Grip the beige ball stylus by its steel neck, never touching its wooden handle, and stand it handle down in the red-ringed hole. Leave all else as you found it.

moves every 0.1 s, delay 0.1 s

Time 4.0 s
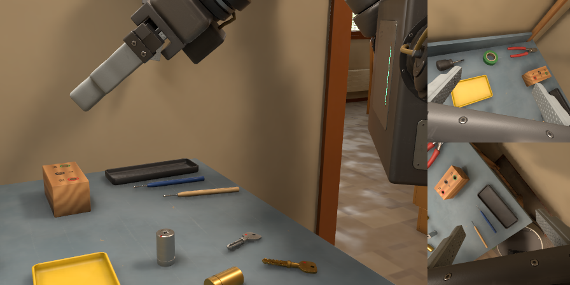C515 R472517474480596482503519598110e545439519 L473515365425563519511484598110e557473300

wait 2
L500501499501500500500
L500502498502499499500
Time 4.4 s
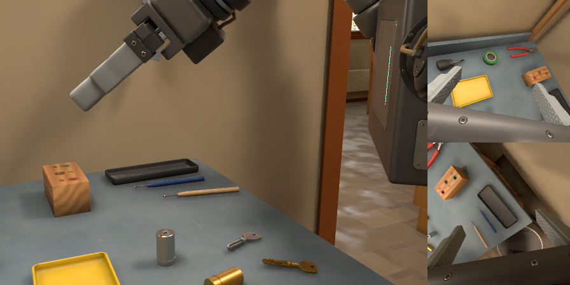C515 R472517474480596482503519598110e545439519 L473515365425563519511484598110e557473300

L501504497504498498500e502507496
L501506497506497498500e504509495
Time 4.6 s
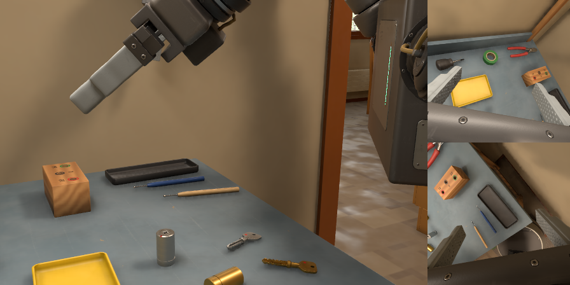C515 R472517474480596482503519598110e545439519 L473515365425563519510483598110e557474299

L501508497508497498500e504515493
L501511497510497497500e503520492
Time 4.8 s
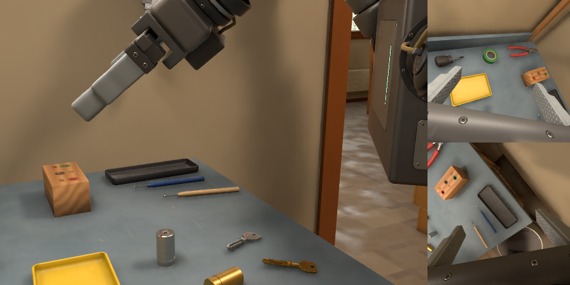C515 R472517474480596482503519598110e545439519 L474517364426563521508478597110e558475299

L501513497511497496500e502523492
L501515500512497495500e500526491
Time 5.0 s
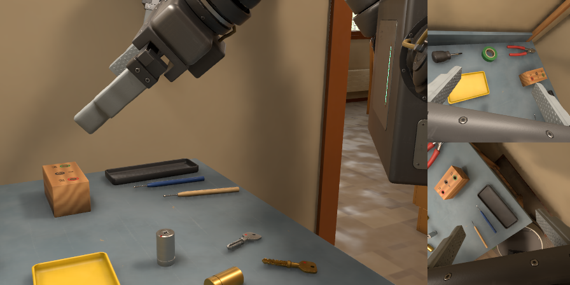C515 R472517474480596482503519598110e545439519 L474519363426563523506471596110e558479297

L501516503514497494500e498528493
L500517508515498493500e495530493
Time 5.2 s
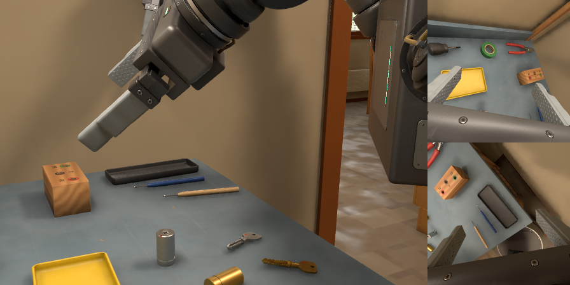C515 R472517473480596482503519598110e545439519 L474521363428564527503464593110e559484295

L499519512516499493500e492533495
L499519518516500492500e487534496
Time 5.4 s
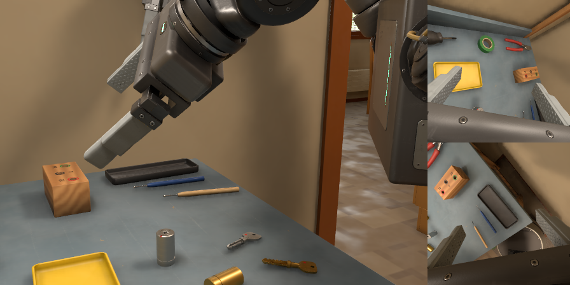C515 R472517474480596482503519598110e545439519 L474525365431564533500454589110e558490294

L499520524517501492500e483536499
L499519530516503491500e478535501
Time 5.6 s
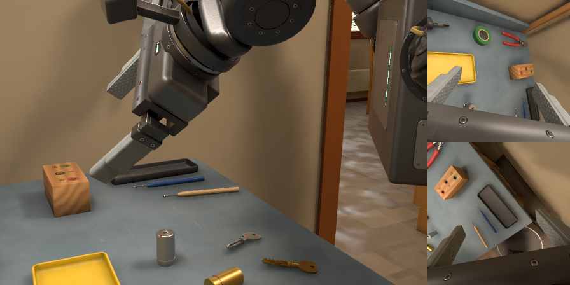C515 R472517473480596482503519598110e545439519 L474529369434564540497445583110e556496293

L498517536516505491500
L499515542515507490500e469529508
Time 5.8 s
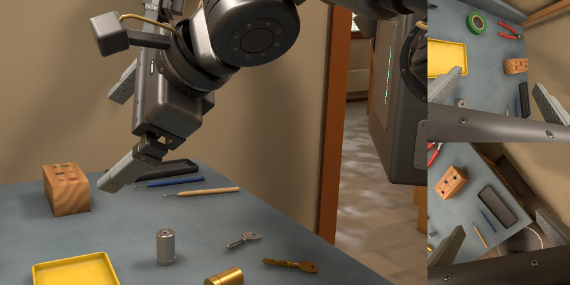C515 R472517473480596482503519598110e545439519 L473532374439563548496436577110e552503293

Re498498501 L501513547513508490500e465525511
Re498500501 L502509551511509490500e461520515
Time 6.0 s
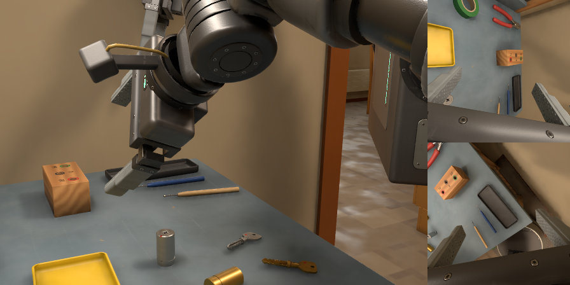C515 R472517474480596482503519598110e545439519 L473535383445561557495429571110e547509294

Re499503501 L504507554510510490500e459513518
Re500503501 L507505555507511490500e457506521
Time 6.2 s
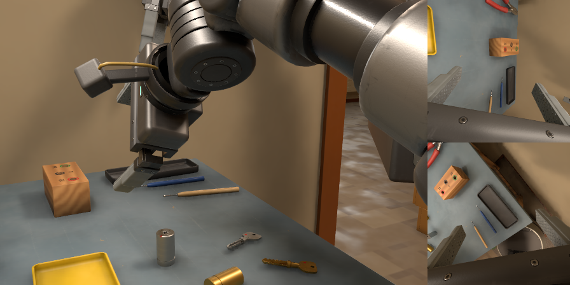C515 R472517473480596482503519598110e544439519 L473537392453560564494425566110e539513297

L509504553504512491500e458499523
Re502499498 L511502551502512491500e459491525
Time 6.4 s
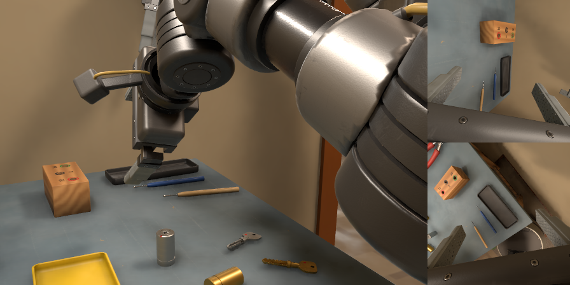C515 R472517474480596482503519598110e544439519 L475538403462560570494422563110e531515301

L512503547499511492500e460485526
L514503543497510493500e464479528
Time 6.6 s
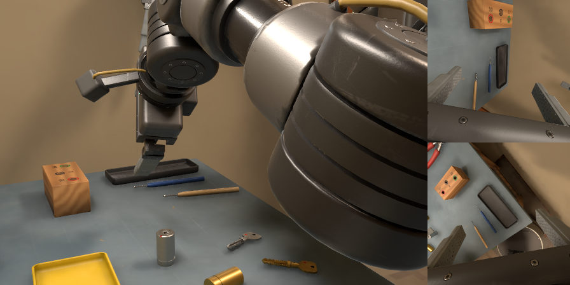C515 R472517474480596482503519598110e544439519 L476538410469561573494422562110e523513306

L513502538494510494500e466472529
L512503532492508495500e471466529
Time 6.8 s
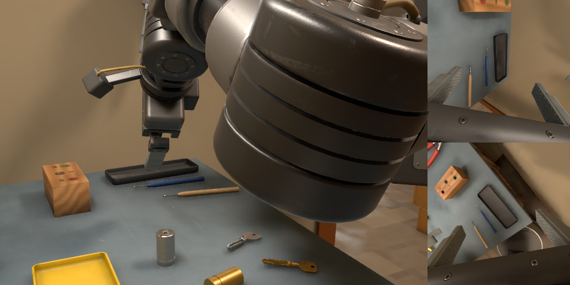C515 R472517473480596482503519598110e545439519 L479539420478564574495424565110e516510311

L511504525491507496500e477463528
L509504519490505497500e482462526
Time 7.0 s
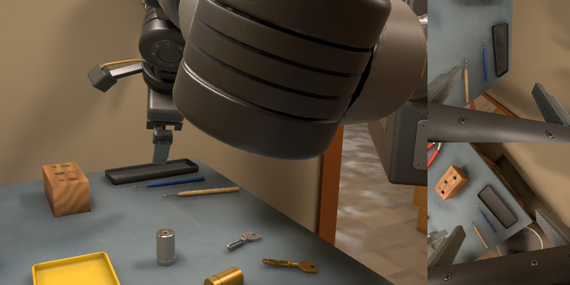C515 R472517474480596482503519598110e545439519 L482540426484569571496428569110e510503317

L507503513489504498500e486461526
L504503508488502498500e489462525
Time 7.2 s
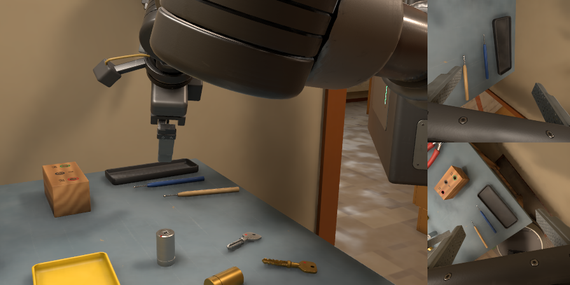C515 R472517474480596482503519598110e545439519 L483540430488574567497433574110e506496322

L502503503488501499500e494461523
L500503500489500500500e498462521
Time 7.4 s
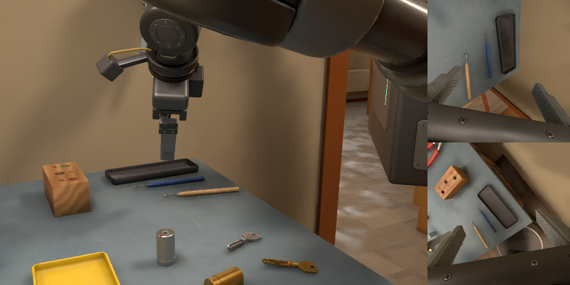C515 R472517474480596482503519598110e545439519 L484541431490579561497439579110e504489327

L498502496489499501500e502463517
L497501494490498501500e503468517
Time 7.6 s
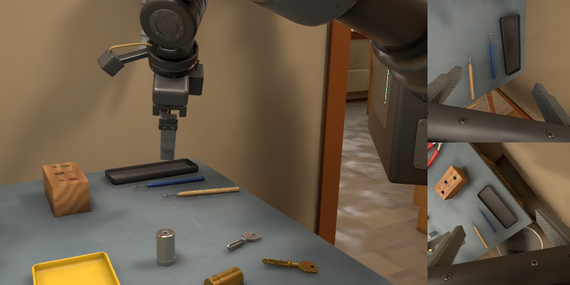C515 R472517474480596482503519598110e545439519 L484542431490582556497443582110e503482331

L496499494491498501500e504472515
L496499494493498501500e505476512
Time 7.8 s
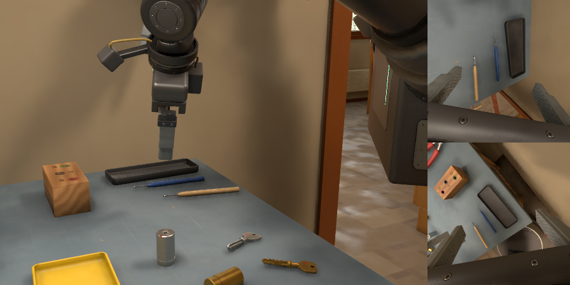C515 R472517474480596482503519598110e545439519 L483542429488586549496450587110e504475334

L496499494494498502500e505480510
L497499494495498501500e504484507
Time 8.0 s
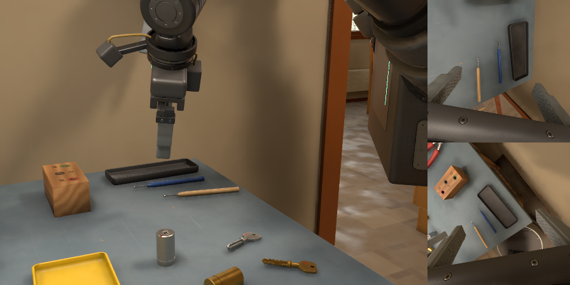C515 R472517474480596482503519598110e545439519 L482542428487588545496454589110e505471336

L498499495496498501500e503489506
L499499497e502493503
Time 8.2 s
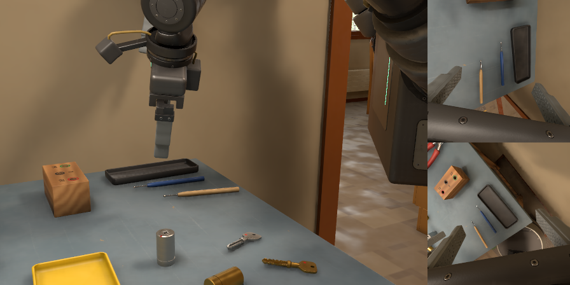C515 R472517474480596482503519598110e545439519 L482541427486589542495457590110e506468338

hold
hold
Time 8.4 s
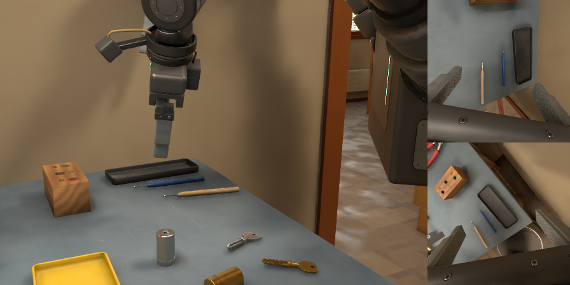C515 R472517474480596482503519598110e545439519 L481541427485590541494458590110e506466339

L500500500
hold
L500500500500500500460
L501504501497499500460
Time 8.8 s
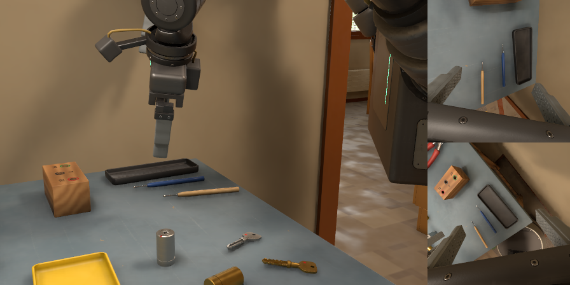C515 R472517474480596482503519598110e545439519 L481541427485590541494458590110e506466339

L502511502494497501460
L503519503489495501460
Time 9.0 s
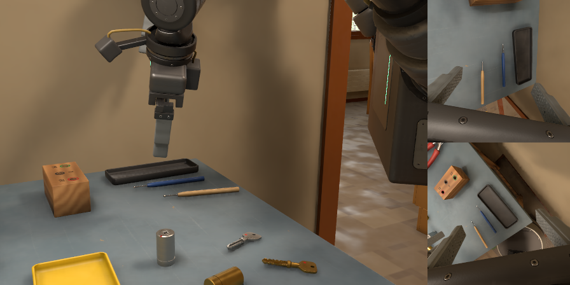C515 R472517473480596482503519598110e545439519 L481542426485590540494458591100e506466339

L503525505485493502460
L503528505482492502460
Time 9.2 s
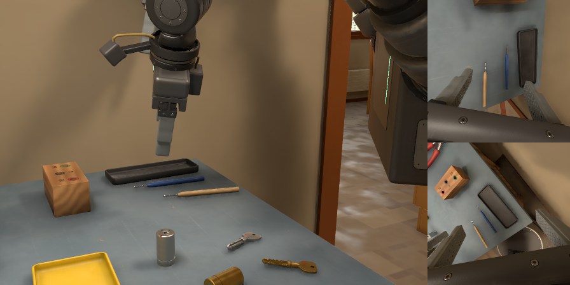C515 R472517473480596482503519598110e545439519 L482545427483592534492464593072e504464344

L503529505482491503460
L503526504483492503500
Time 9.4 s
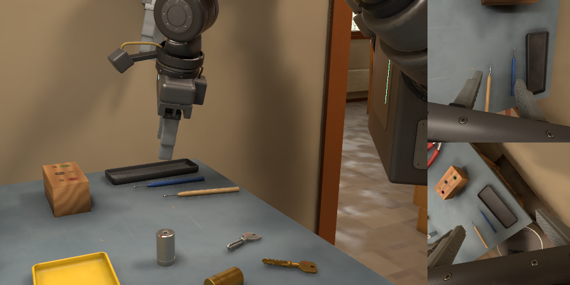C515 R472517473480596482503519598110e545439519 L482550428481595523487475596043e501461355

L503522503485493503500e492494556
L502518502488494502500e496497548
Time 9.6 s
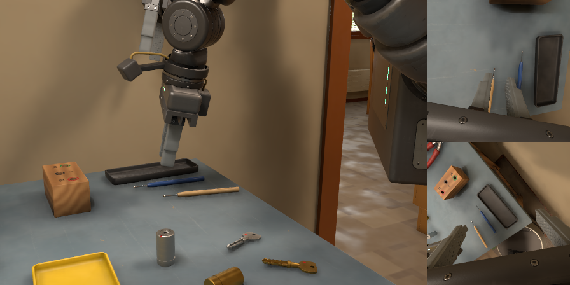C515 R472517474480596482503519598110e545439519 L483556429478597510482485597017e498460367

L502514501490495502500
L501511501493497501500
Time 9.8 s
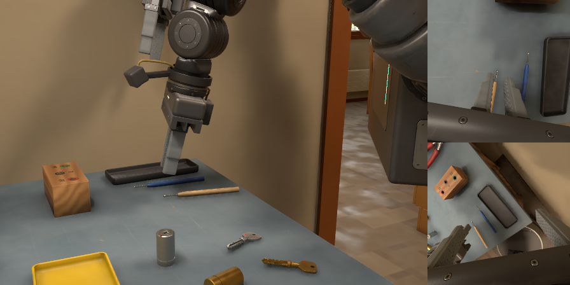C515 R472517474480596482503519598110e545439519 L483559429476597501478493597017e497459377

L501508501496498501500
L501506501498499500500
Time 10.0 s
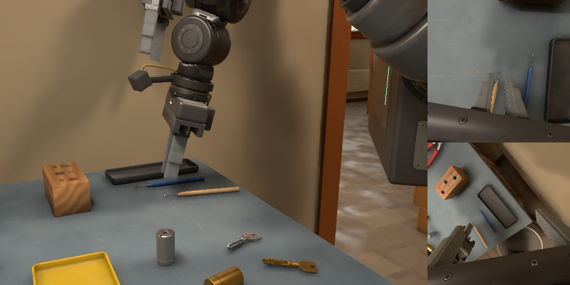C515 R472517474480596482503519598110e545439519 L484562429475597495476499597017e496460382

hold
hold
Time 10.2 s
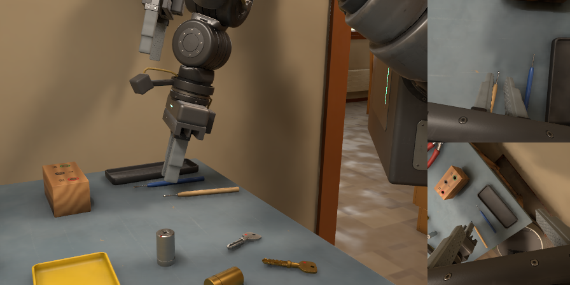C515 R472517474480596482503519598110e545439519 L484563430475597494475500597017e496460384

hold
L500507500
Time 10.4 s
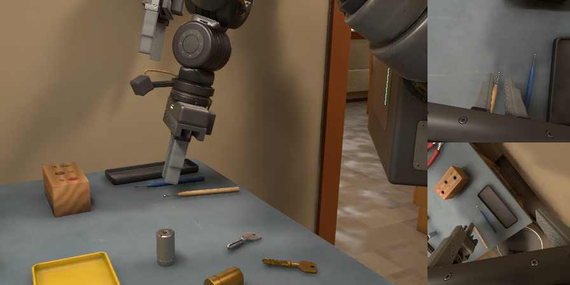C515 R472517474480596482503519598110e545439519 L484563430475597493475500597017e496461385

L500514500500500501492
L500517500
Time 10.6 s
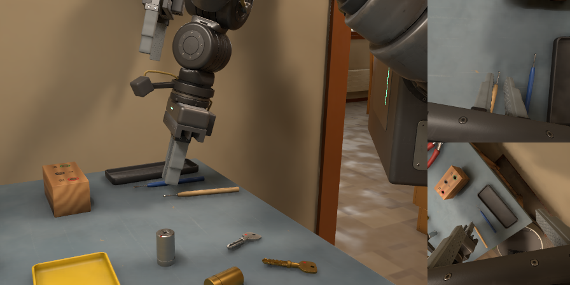C515 R472517474480596482503519598110e545439519 L484565430475597493475500597017e496461385

L500514500
L500509500
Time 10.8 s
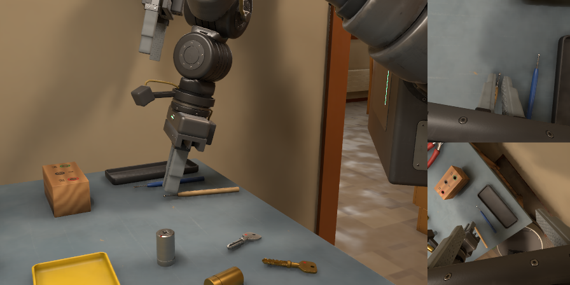C515 R472517474480596482503519598110e545439519 L484568430475596493475500597009e494463386

L500506500
hold
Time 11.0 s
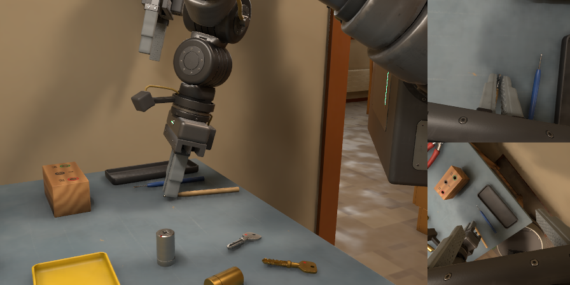C515 R472517474480596482503519598110e545439519 L484569430474596493475500597009e493465387

hold
hold
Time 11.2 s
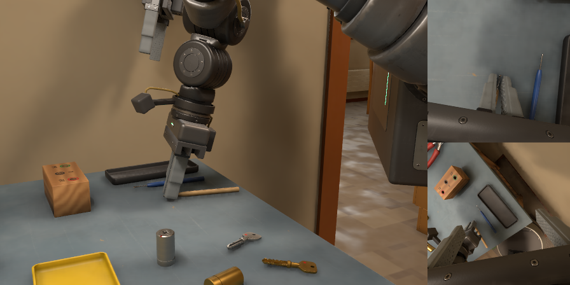C515 R472517474480596482503519598110e545439519 L484570430474596493475500597009e493466387

L500500500500501500497
hold
hold
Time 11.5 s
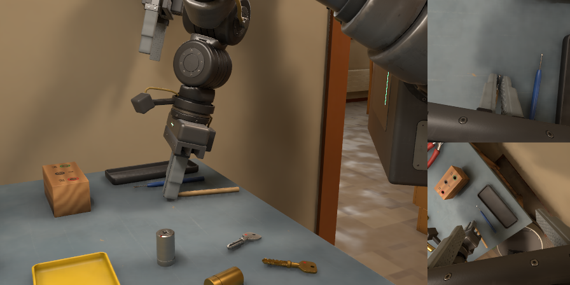C515 R472517474480596482503519598110e545439519 L484570430474596493476500597008e493466387

L500500500500500500497
hold
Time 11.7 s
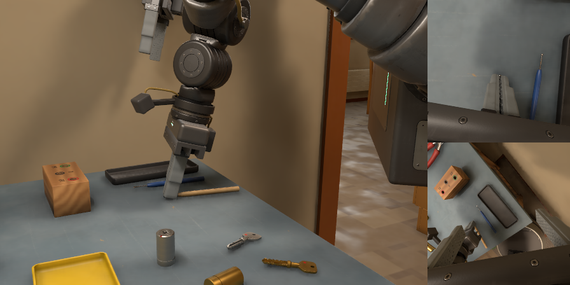C515 R472517474480596482503519598110e545439519 L484570430474596493476500597001e493466387

hold
L501499500
L501496500
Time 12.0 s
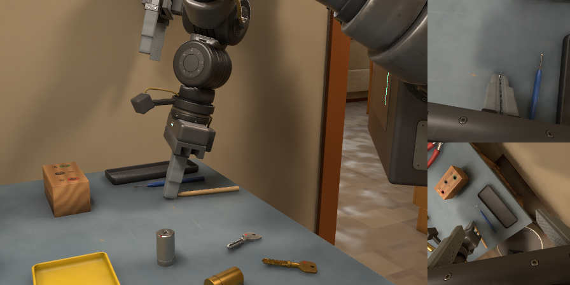C515 R472517474480596482503519598110e545439519 L484570430474596493476500597001e493466387

L500492500
L500489500
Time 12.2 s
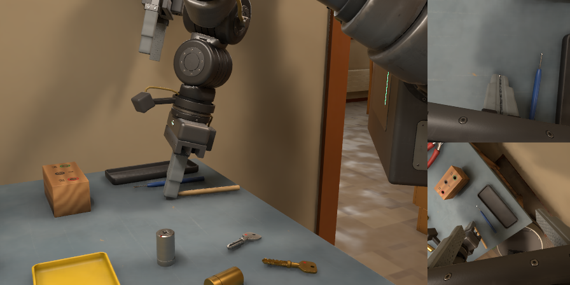C515 R472517474480596482503519598110e545439519 L484569430474596493476500597001e493465387

L500488500
L500491500
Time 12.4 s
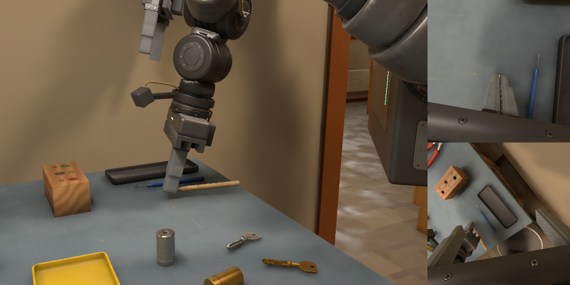C515 R472517474480596482503519598110e545439519 L484567430474596493476500597001e494464386

hold
hold
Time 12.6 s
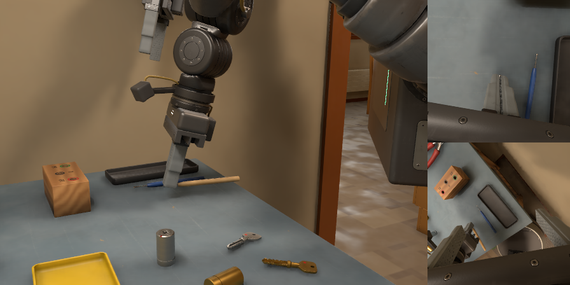C515 R472517474480596482503519598110e545439519 L484565430474596493476500597001e494463386

hold
L497495500499504503500
L494489499498508507500
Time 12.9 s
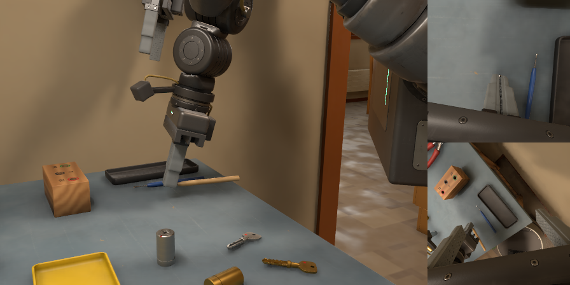C515 R472517474480596482503519598110e545439519 L484565430474596493476500597001e495463385

L490482498498512511500
L488480498499513514500e511483499
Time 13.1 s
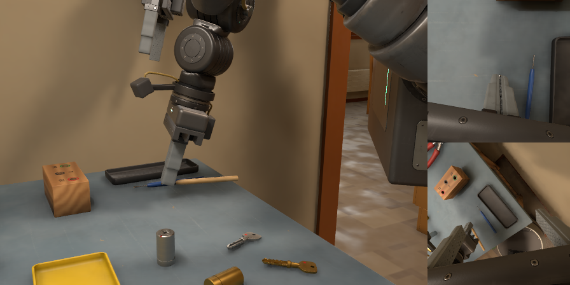C515 R472517474480596482503519598110e545439519 L482564430471595494480501598001e495461386

L486478498499515515500
L485478497499515515500
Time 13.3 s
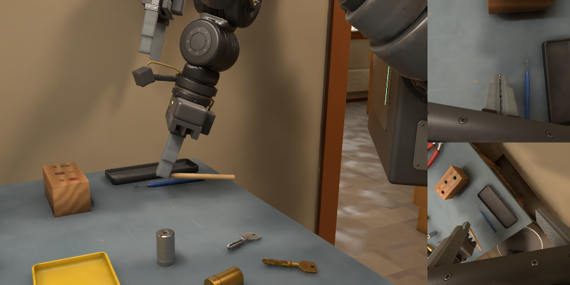C515 R472517474480596482503519598110e545439519 L480560429462592496489500599001e497458385

L485479497500515514500
L484479497501515514500
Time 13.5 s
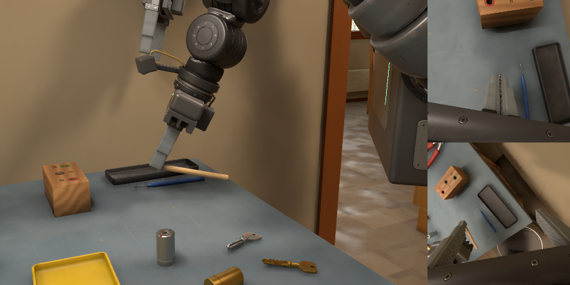C515 R472517474480596482503519598110e545439519 L478556429453588499499500600001e499455384

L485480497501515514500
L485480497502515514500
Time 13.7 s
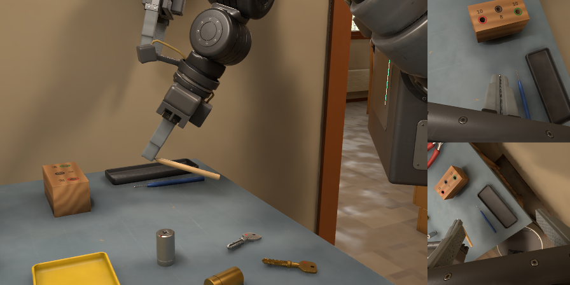C515 R472517474480596482503519598110e545439519 L475552428445584505509500600001e500454381

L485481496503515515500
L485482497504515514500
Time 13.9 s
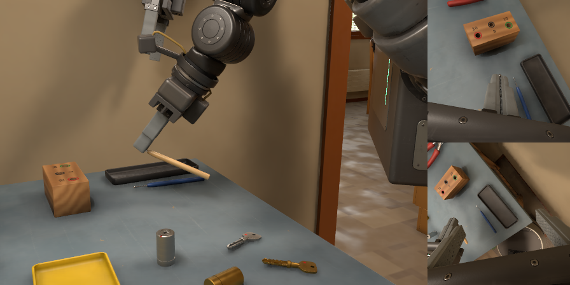C515 R472517474480596482503519598110e545439519 L472548428439578511519500598001e501454376

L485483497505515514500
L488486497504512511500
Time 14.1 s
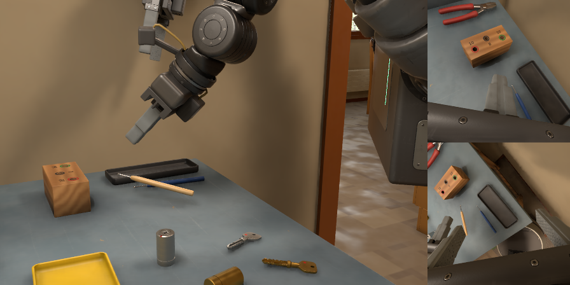C515 R472517474480596482503519598110e545439519 L469544427433572520528500596000e501456369

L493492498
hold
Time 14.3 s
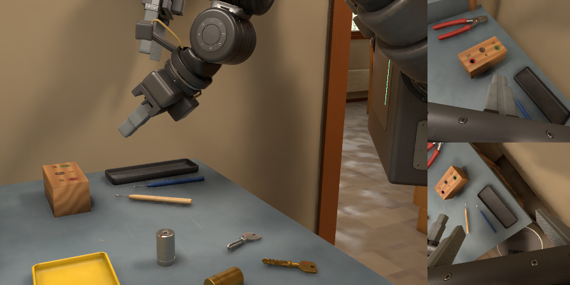C515 R472517474480596482503519598110e545439519 L466542426430565528537500593000e500460360

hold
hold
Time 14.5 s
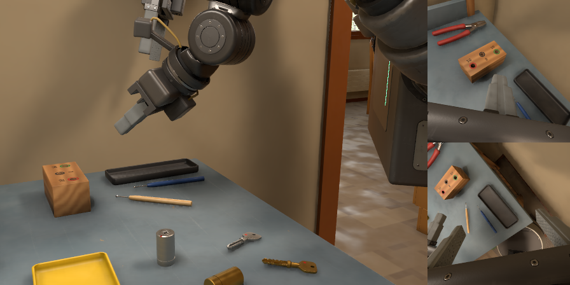C515 R472517473480596482503519598110e545439519 L466541426429564529538500592000e500460358

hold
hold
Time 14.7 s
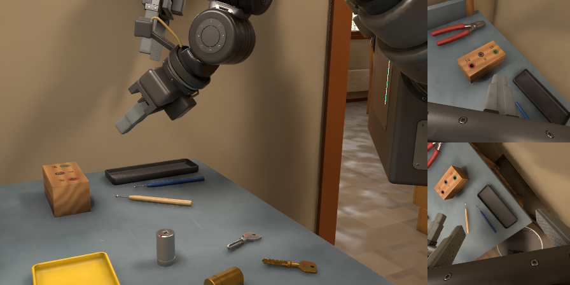C515 R472517474480596482503519598110e545439519 L466541427429564529538500592000e500460358

L500505500499499495518
L500511502497498491500
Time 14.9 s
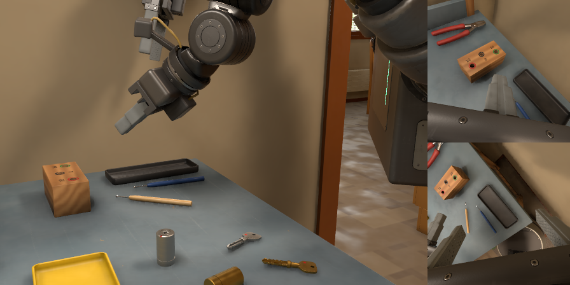C515 R472517473480596482503519598110e545439519 L466541426429564529538500592000e500460358

L499516502496497486500
L499519502495497484500
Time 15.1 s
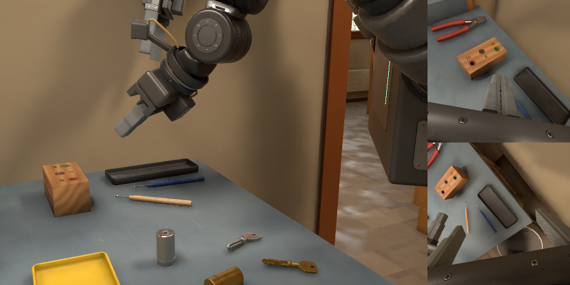C515 R472517473480596482503519598110e545439519 L466542426431567528538500593000e500461358

L499520502495496483500
L499520502495496483500
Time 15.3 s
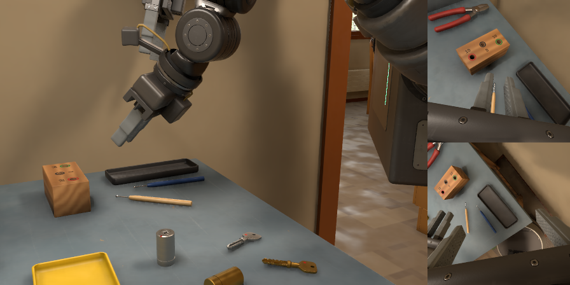C515 R472517474480596482503519598110e545439519 L465546427439576524535499594018e499462359

L499520502495496483500
L499520502494496483500
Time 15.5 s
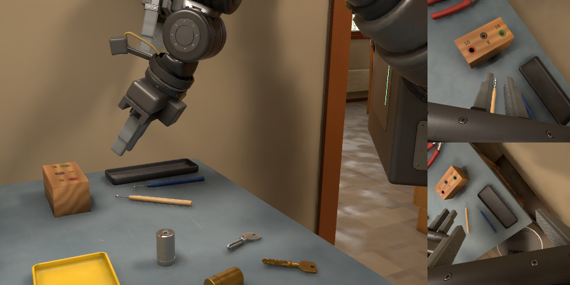C515 R472517473480596482503519598110e545439519 L465550427447583519532498595018e497464361

L499522502494495482500
L499521502494495483500e491508519
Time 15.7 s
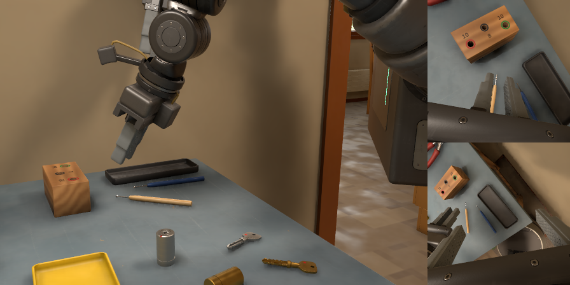C515 R472517474480596482503519598110e545439519 L465554428457589515530498595018e496465363

L499520501495496487500e492508517
L499517502496498491500e493507514
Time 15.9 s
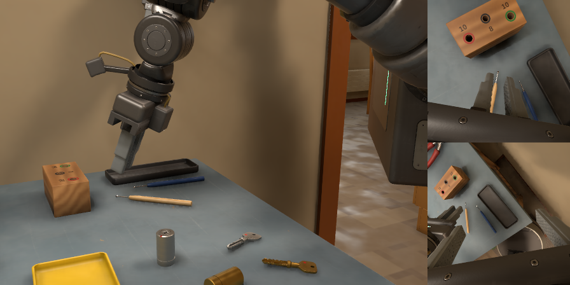C515 R472517474480596482503519598110e545439519 L465558428467594510526499597018e494467366

L499511501
hold
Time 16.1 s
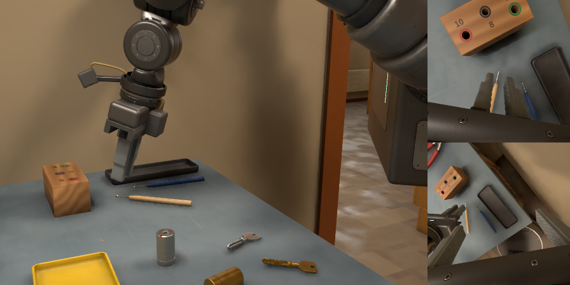C515 R472517474480596482503519598110e545439519 L464562428473596507524500597018e493469369

hold
hold
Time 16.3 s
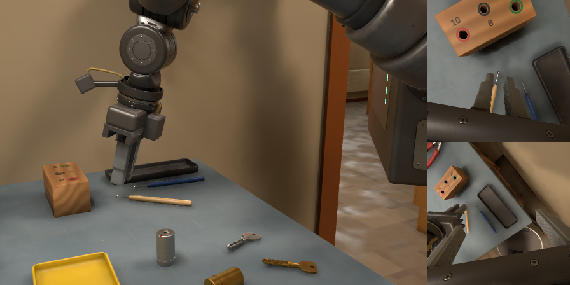C515 R472517474480596482503519598110e545439519 L464563429475597506524500597018e492469370

L500507499
L500514499500500500491
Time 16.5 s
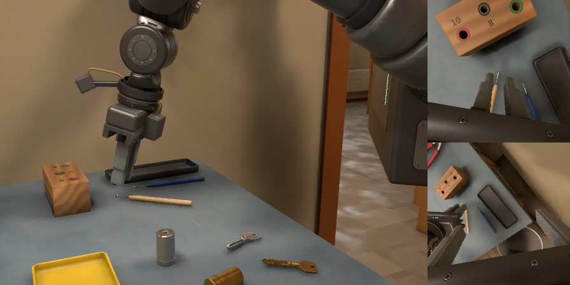C515 R472517474480596482503519598110e545439519 L464563429475597506524500597018e492469370

L501517499
L500513500
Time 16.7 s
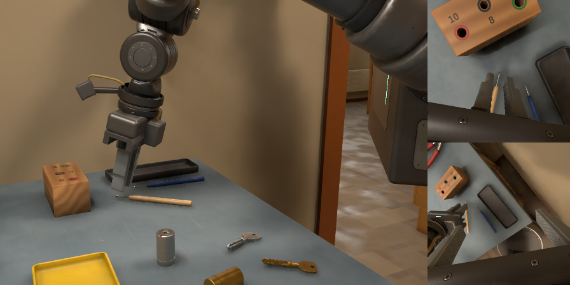C515 R472517474480596482503519598110e545439519 L464566428475597506524500597017e491471370

L501509500
L500506500
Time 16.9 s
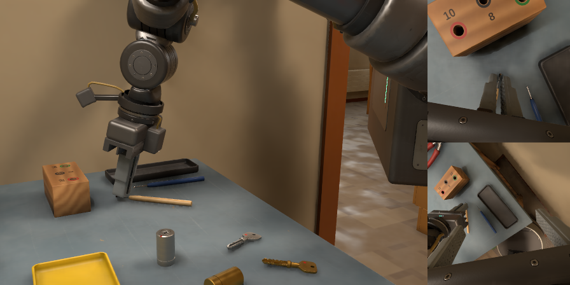C515 R472517474480596482503519598110e545439519 L464569428475597506524500597008e490473371

hold
L500501500
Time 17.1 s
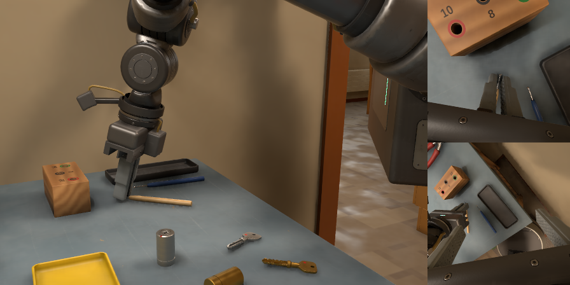C515 R472517474480596482503519598110e545439519 L464570428475597506524500597008e490474371

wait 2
L500499500500500500497
hold
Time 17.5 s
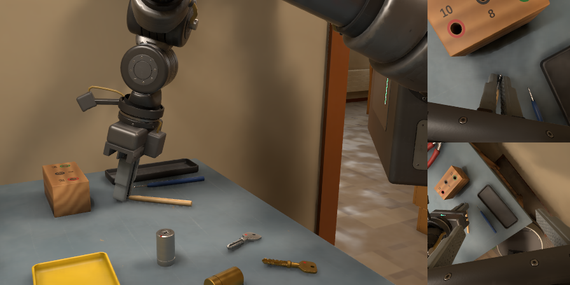C515 R472517474480596482503519598110e545439519 L464570428475597506524500597008e490474371

L500500500
L500500500500500500497
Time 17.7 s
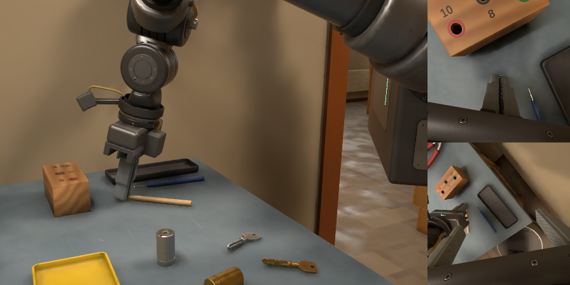C515 R472517474480596482503519598110e545439519 L464570428475597506524500597001e490474371

hold
hold
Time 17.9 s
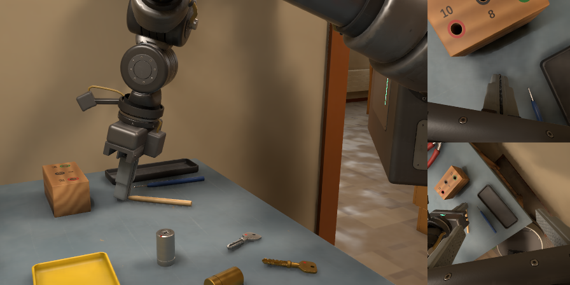C515 R472517474480596482503519598110e545439519 L464570428475597506524500597001e490474371

L500498500
L500495500
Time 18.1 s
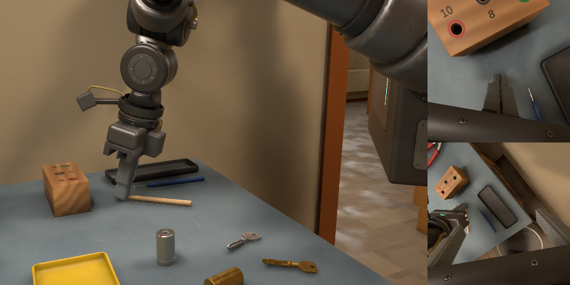C515 R472517474480596482503519598110e545439519 L464570428475597506524500597001e490474371

L500491500
L501488500
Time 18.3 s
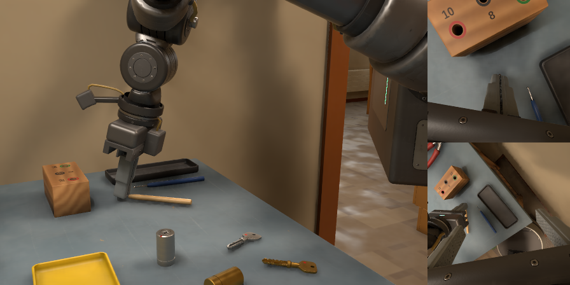C515 R472517474480596482503519598110e545439519 L464569428475597506524500597001e490473371

L501488500
hold
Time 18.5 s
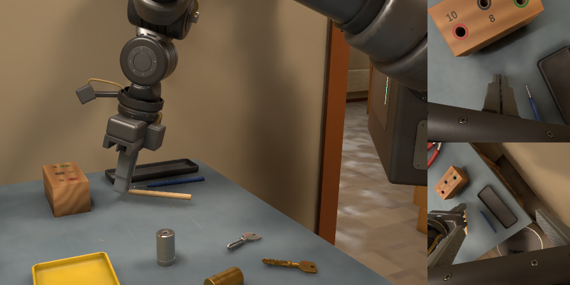C515 R472517474480596482503519598110e545439519 L464566428475597506524500597001e491472370

hold
hold
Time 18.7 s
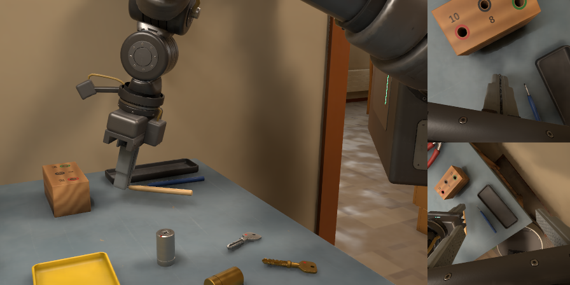C515 R472517474480596482503519598110e545439519 L464565428475597506524500597001e491471370

L498493501501503504500
L497486502503507509500
L495478502504510513500
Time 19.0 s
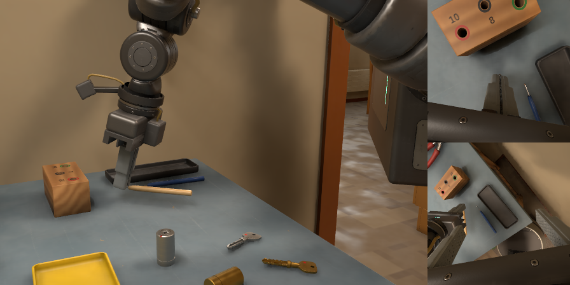C515 R472517474480596482503519598110e545439519 L464565428474596507525500597001e491471370

L494476502505512515500e510490479
L492474501506513516500e512490475
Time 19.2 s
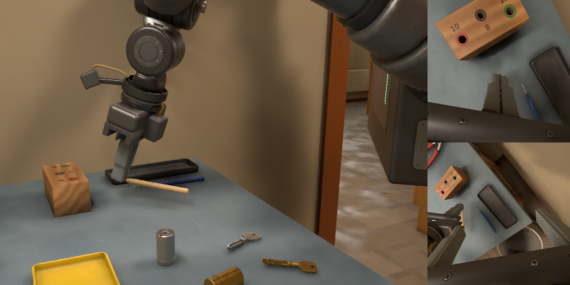C515 R472517474480596482503519598110e545439519 L463561429466594511531500595001e493469367

L491474501507513516500e511496469
L491475500508513515500e511503465
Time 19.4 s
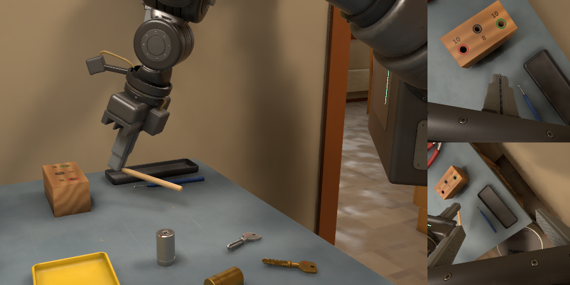C515 R472517474480596482503519598110e545439519 L462556429458589518539500592001e495467362

L491476500509513515500
L491477499509513515500
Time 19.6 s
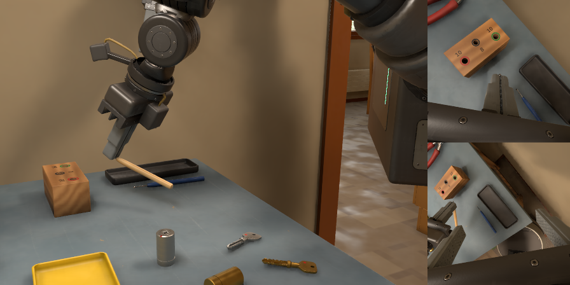C515 R472517474480596482503519598110e545439519 L460551429451583526547500588001e497467356

L491477498510512515500
L492478497511513514500
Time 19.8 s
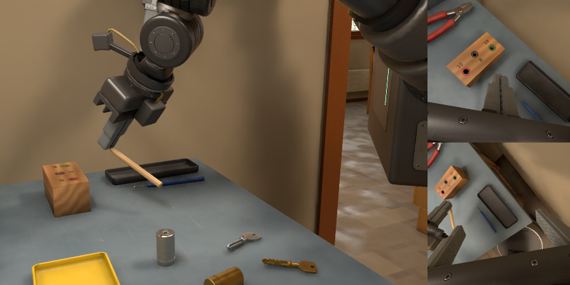C515 R472517474480596482503519598110e545439519 L458547429446576535554500584001e499470348

L492479497511513513500
L492480496512513513500
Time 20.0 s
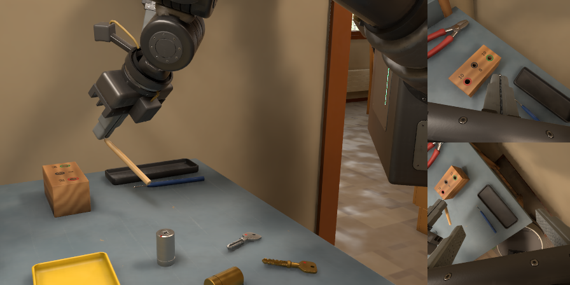C515 R472517474480596482503519598110e545439519 L457543429442569544561500579001e501474339

L493482496512513513500
L493483495513513512500
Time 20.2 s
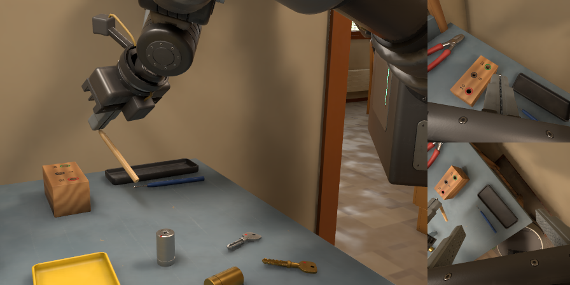C515 R472517473480596482503519598110e545439519 L455539428441560554568500574001e504481330

L493483495513513511500
L493484495514513511500
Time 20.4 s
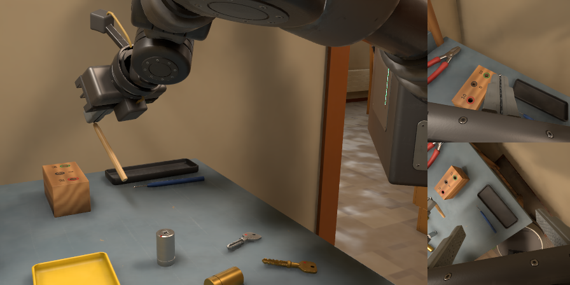C515 R472517474480596482503519598110e545439519 L454535427442551564574500568001e508488322

L494486495515513511500
L495488494515514510500
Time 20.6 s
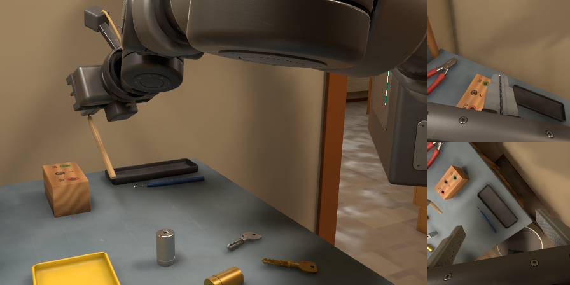C515 R472517473480596482503519598110e545439519 L452532426444541572579500561001e512495317

L495489493515514510500
L495490493516513509500e508518491
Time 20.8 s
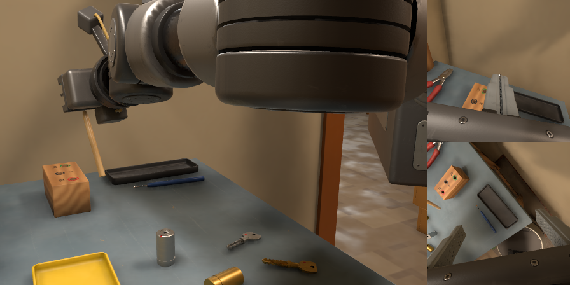C515 R472517474480596482503519598110e545439519 L451530425448530580584500554001e515501313

L496492493516513508500e503517496
L497494493516513507500
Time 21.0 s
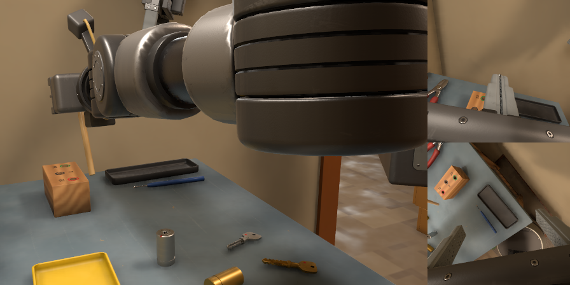C515 R472517473480596482503519598110e545439519 L450528423454519587588500547001e516504311

L497496493517514507500
L497498492517513506500
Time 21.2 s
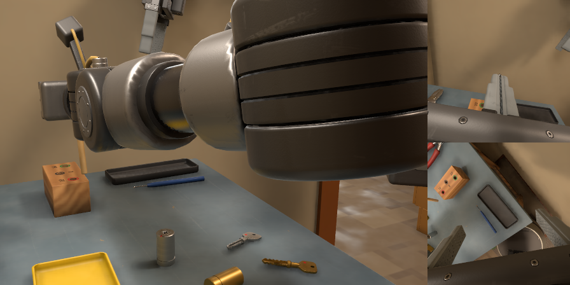C515 R472517474480596482503519598110e545439519 L450527422459510591591500541001e517507310

L498500493517513505500
L499501494515512504500
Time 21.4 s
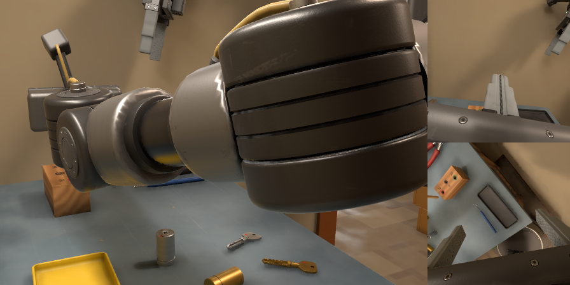C515 R472517474480596482503519598110e545439519 L449526420469496595595500531001e515511311

L499502495513510503500
L500502496510508502500
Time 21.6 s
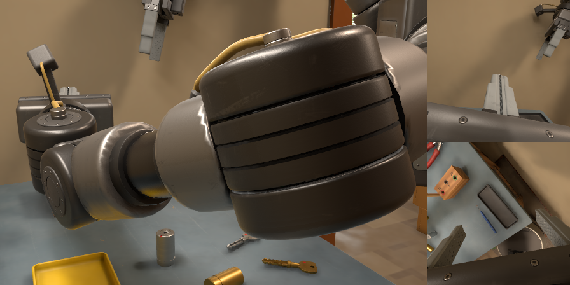C515 R472517473480596482503519598110e545439519 L449526419477485596597500523001e513515313

L500502497508506501500
hold
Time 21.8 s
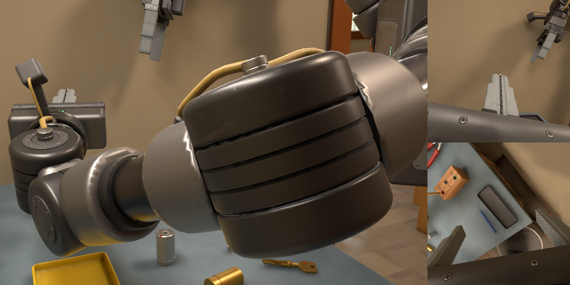C515 R472517474480596482503519598110e545439519 L449527418483478596598500518001e511519315

L500501500
hold
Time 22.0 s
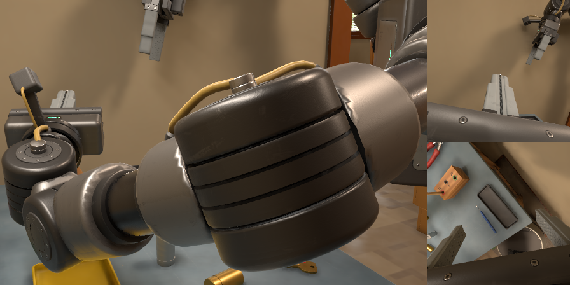C515 R472517474480596482503519598110e545439519 L449527417486475596599500515001e510521317

hold
hold
L500501501
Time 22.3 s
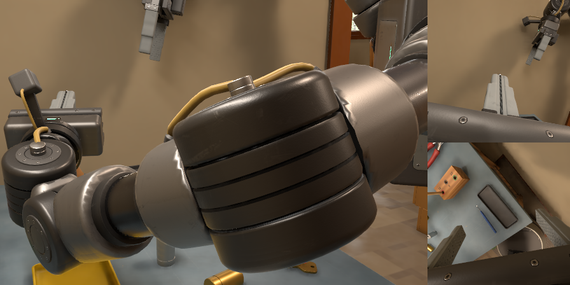C515 R472517474480596482503519598110e545439519 L449527418486474596599500515001e510521317

L500503502
L499504502
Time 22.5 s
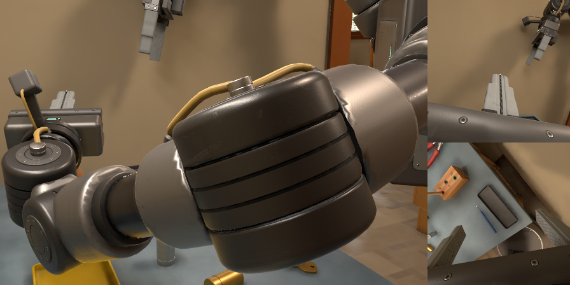C515 R472517474480596482503519598110e545439519 L449527418486474596599500515001e510521317

L500505501
L500505500
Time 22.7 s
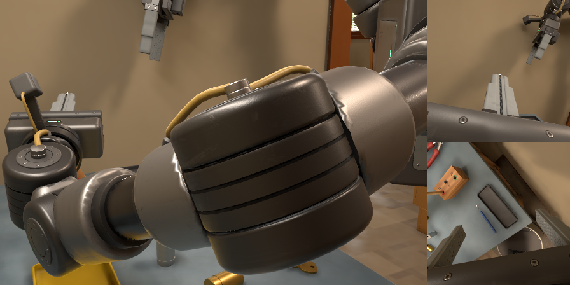C515 R472517474480596482503519598110e545439519 L448528418486474596599500515001e510522317

L500504500
L500502500
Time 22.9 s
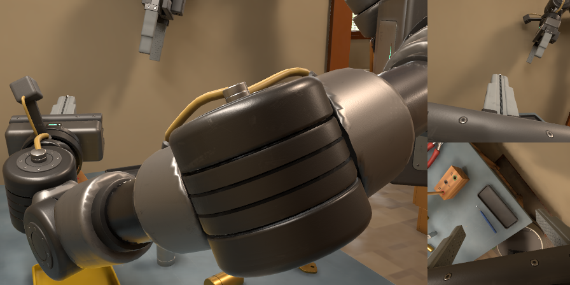C515 R472517474480596482503519598110e545439519 L448529418486474596599500515001e510522317

hold
hold
hold
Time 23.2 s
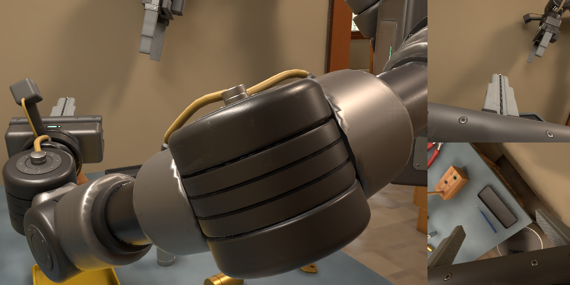C515 R472517474480596482503519598110e545439519 L448530418486474596599500515001e509523318

L500504500
L500508500
L500513500
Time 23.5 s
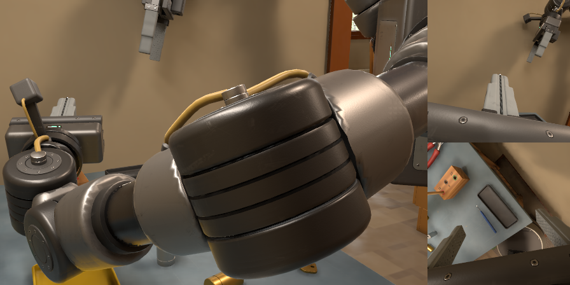C515 R472517474480596482503519598110e545439519 L448530418486474596599500515001e509523318

L500516500
L500517500
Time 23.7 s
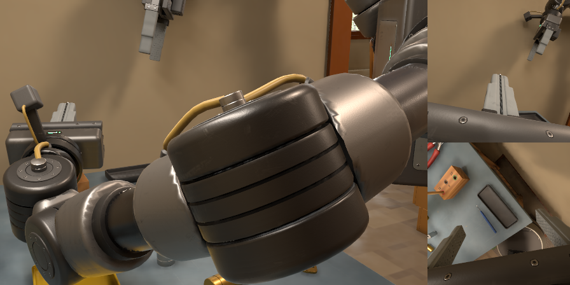C515 R472517474480596482503519598110e545439519 L448532418486474596599500515001e509524318

L500515500
L501511501
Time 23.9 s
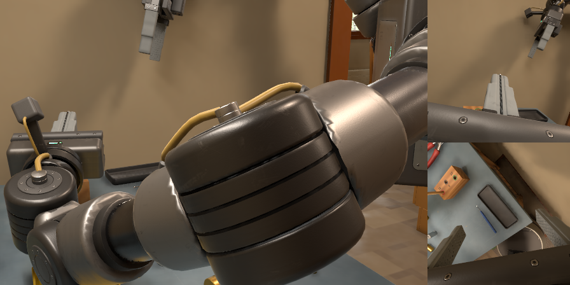C515 R472517474480596482503519598110e545439519 L448535418486474596599500515001e509526319

L501507501
hold
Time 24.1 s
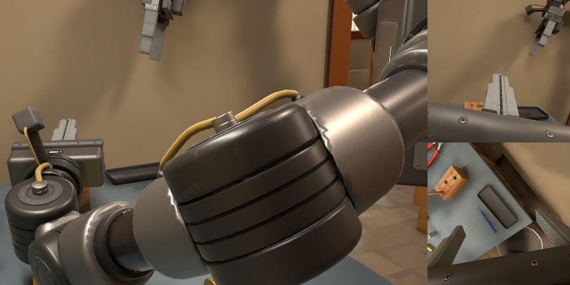C515 R472517474480596482503519598110e545439519 L448538418486474596599500515001e509527319

hold
L500501500500500500521
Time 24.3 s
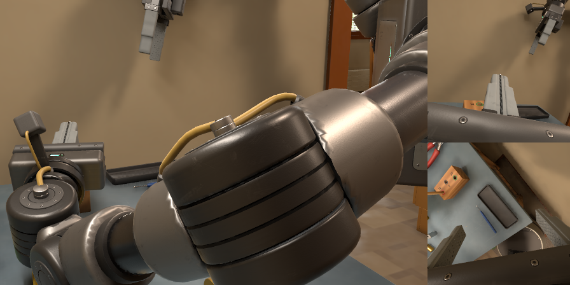C515 R472517474480596482503519598110e545439519 L448539418486474596599500515001e509527319

hold
hold
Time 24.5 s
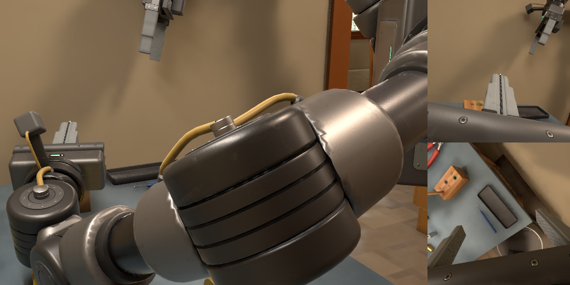C515 R472517474480596482503519598110e545439519 L448539418486474595599500515002e509527319

hold
L500499500
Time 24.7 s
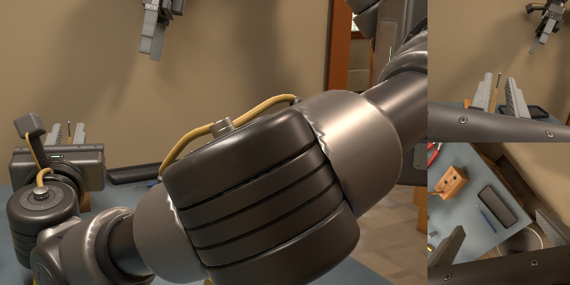C515 R472517474480596482503519598110e545439519 L448539418486474596599500515022e508528319

hold
L500498499500500500528
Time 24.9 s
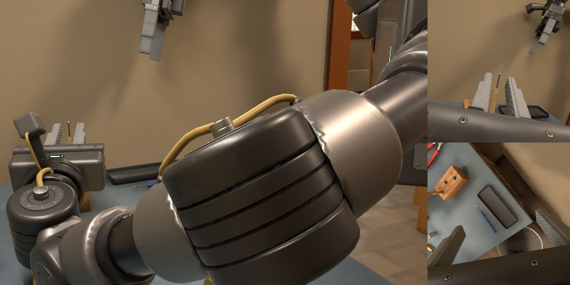C515 R472517474480596482503519598110e545439519 L448539418486474596599500515022e508528319

L501494493498500500500
L503489485494500499500
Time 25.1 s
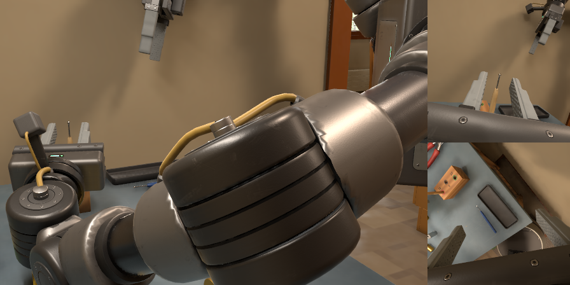C515 R472517474480596482503519598110e545439519 L448539418486474596599500515043e509527319

L504481475489500498500
L505475469485500498500
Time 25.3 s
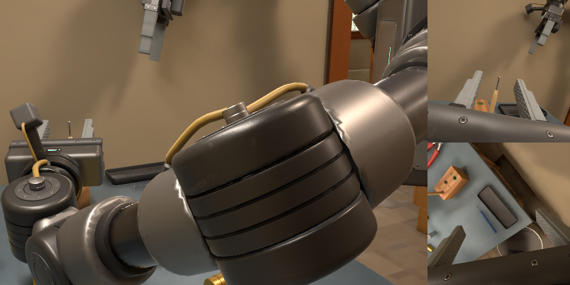C515 R472517474480596482503519598110e545439519 L449536414485479597599500515050e510525317

L505474470485500498500e526463475
L505478476487500498500
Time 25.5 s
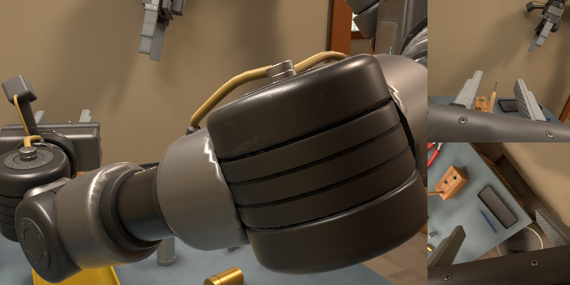C515 R472517473480596482503519598110e545439519 L450531408485489598599500515050e515518312

L502487486492500498500
hold
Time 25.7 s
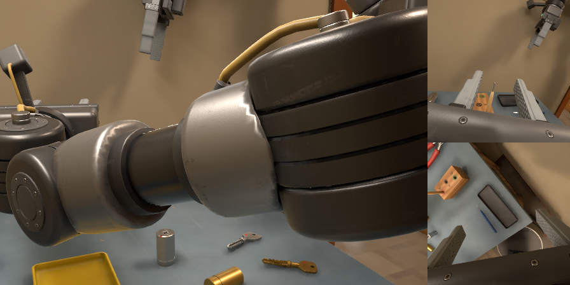C515 R472517473480596482503519598110e545439519 L451528405485495599599500515050e520512308

hold
hold
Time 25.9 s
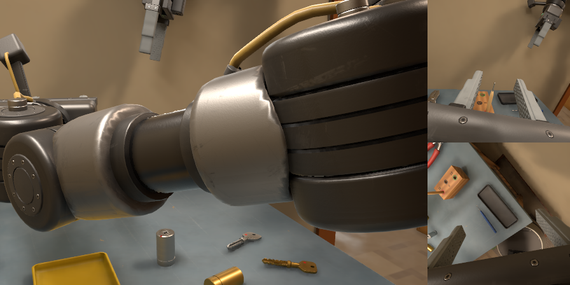C515 R472517474480596482503519598110e545439519 L451527403485498599599499515050e521511307

hold
hold
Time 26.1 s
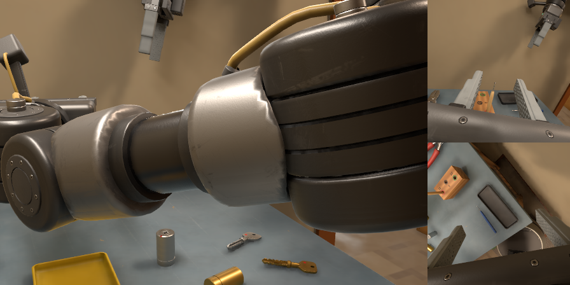C515 R472517474480596482503519598110e545439519 L450527403485498599599500515050e521511307

hold
hold
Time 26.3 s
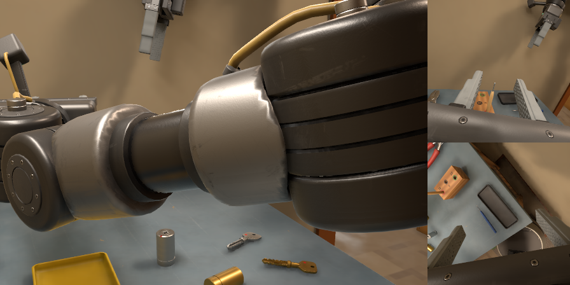C515 R472517474480596482503519598110e545439519 L451527403485498599599500515050e521511307

hold
hold
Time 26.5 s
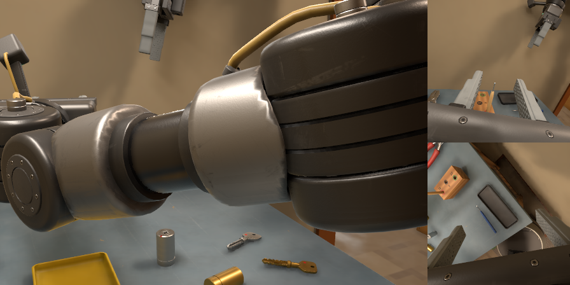C515 R472517474480596482503519598110e545439519 L450527403485498599599500515050e521511307

hold
hold
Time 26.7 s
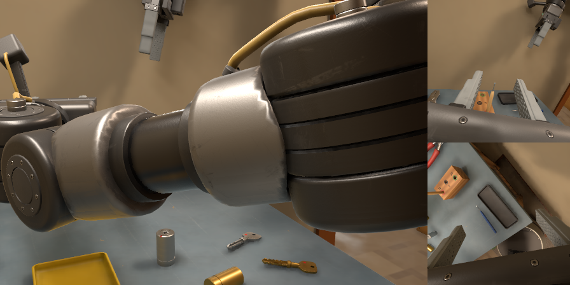C515 R472517474480596482503519598110e545439519 L450527403485498599599500515050e521511307

hold
hold
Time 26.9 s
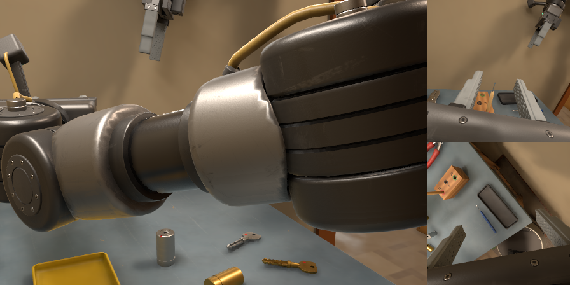C515 R472517474480596482503519598110e545439519 L450527403485498599599500515050e521511307

done
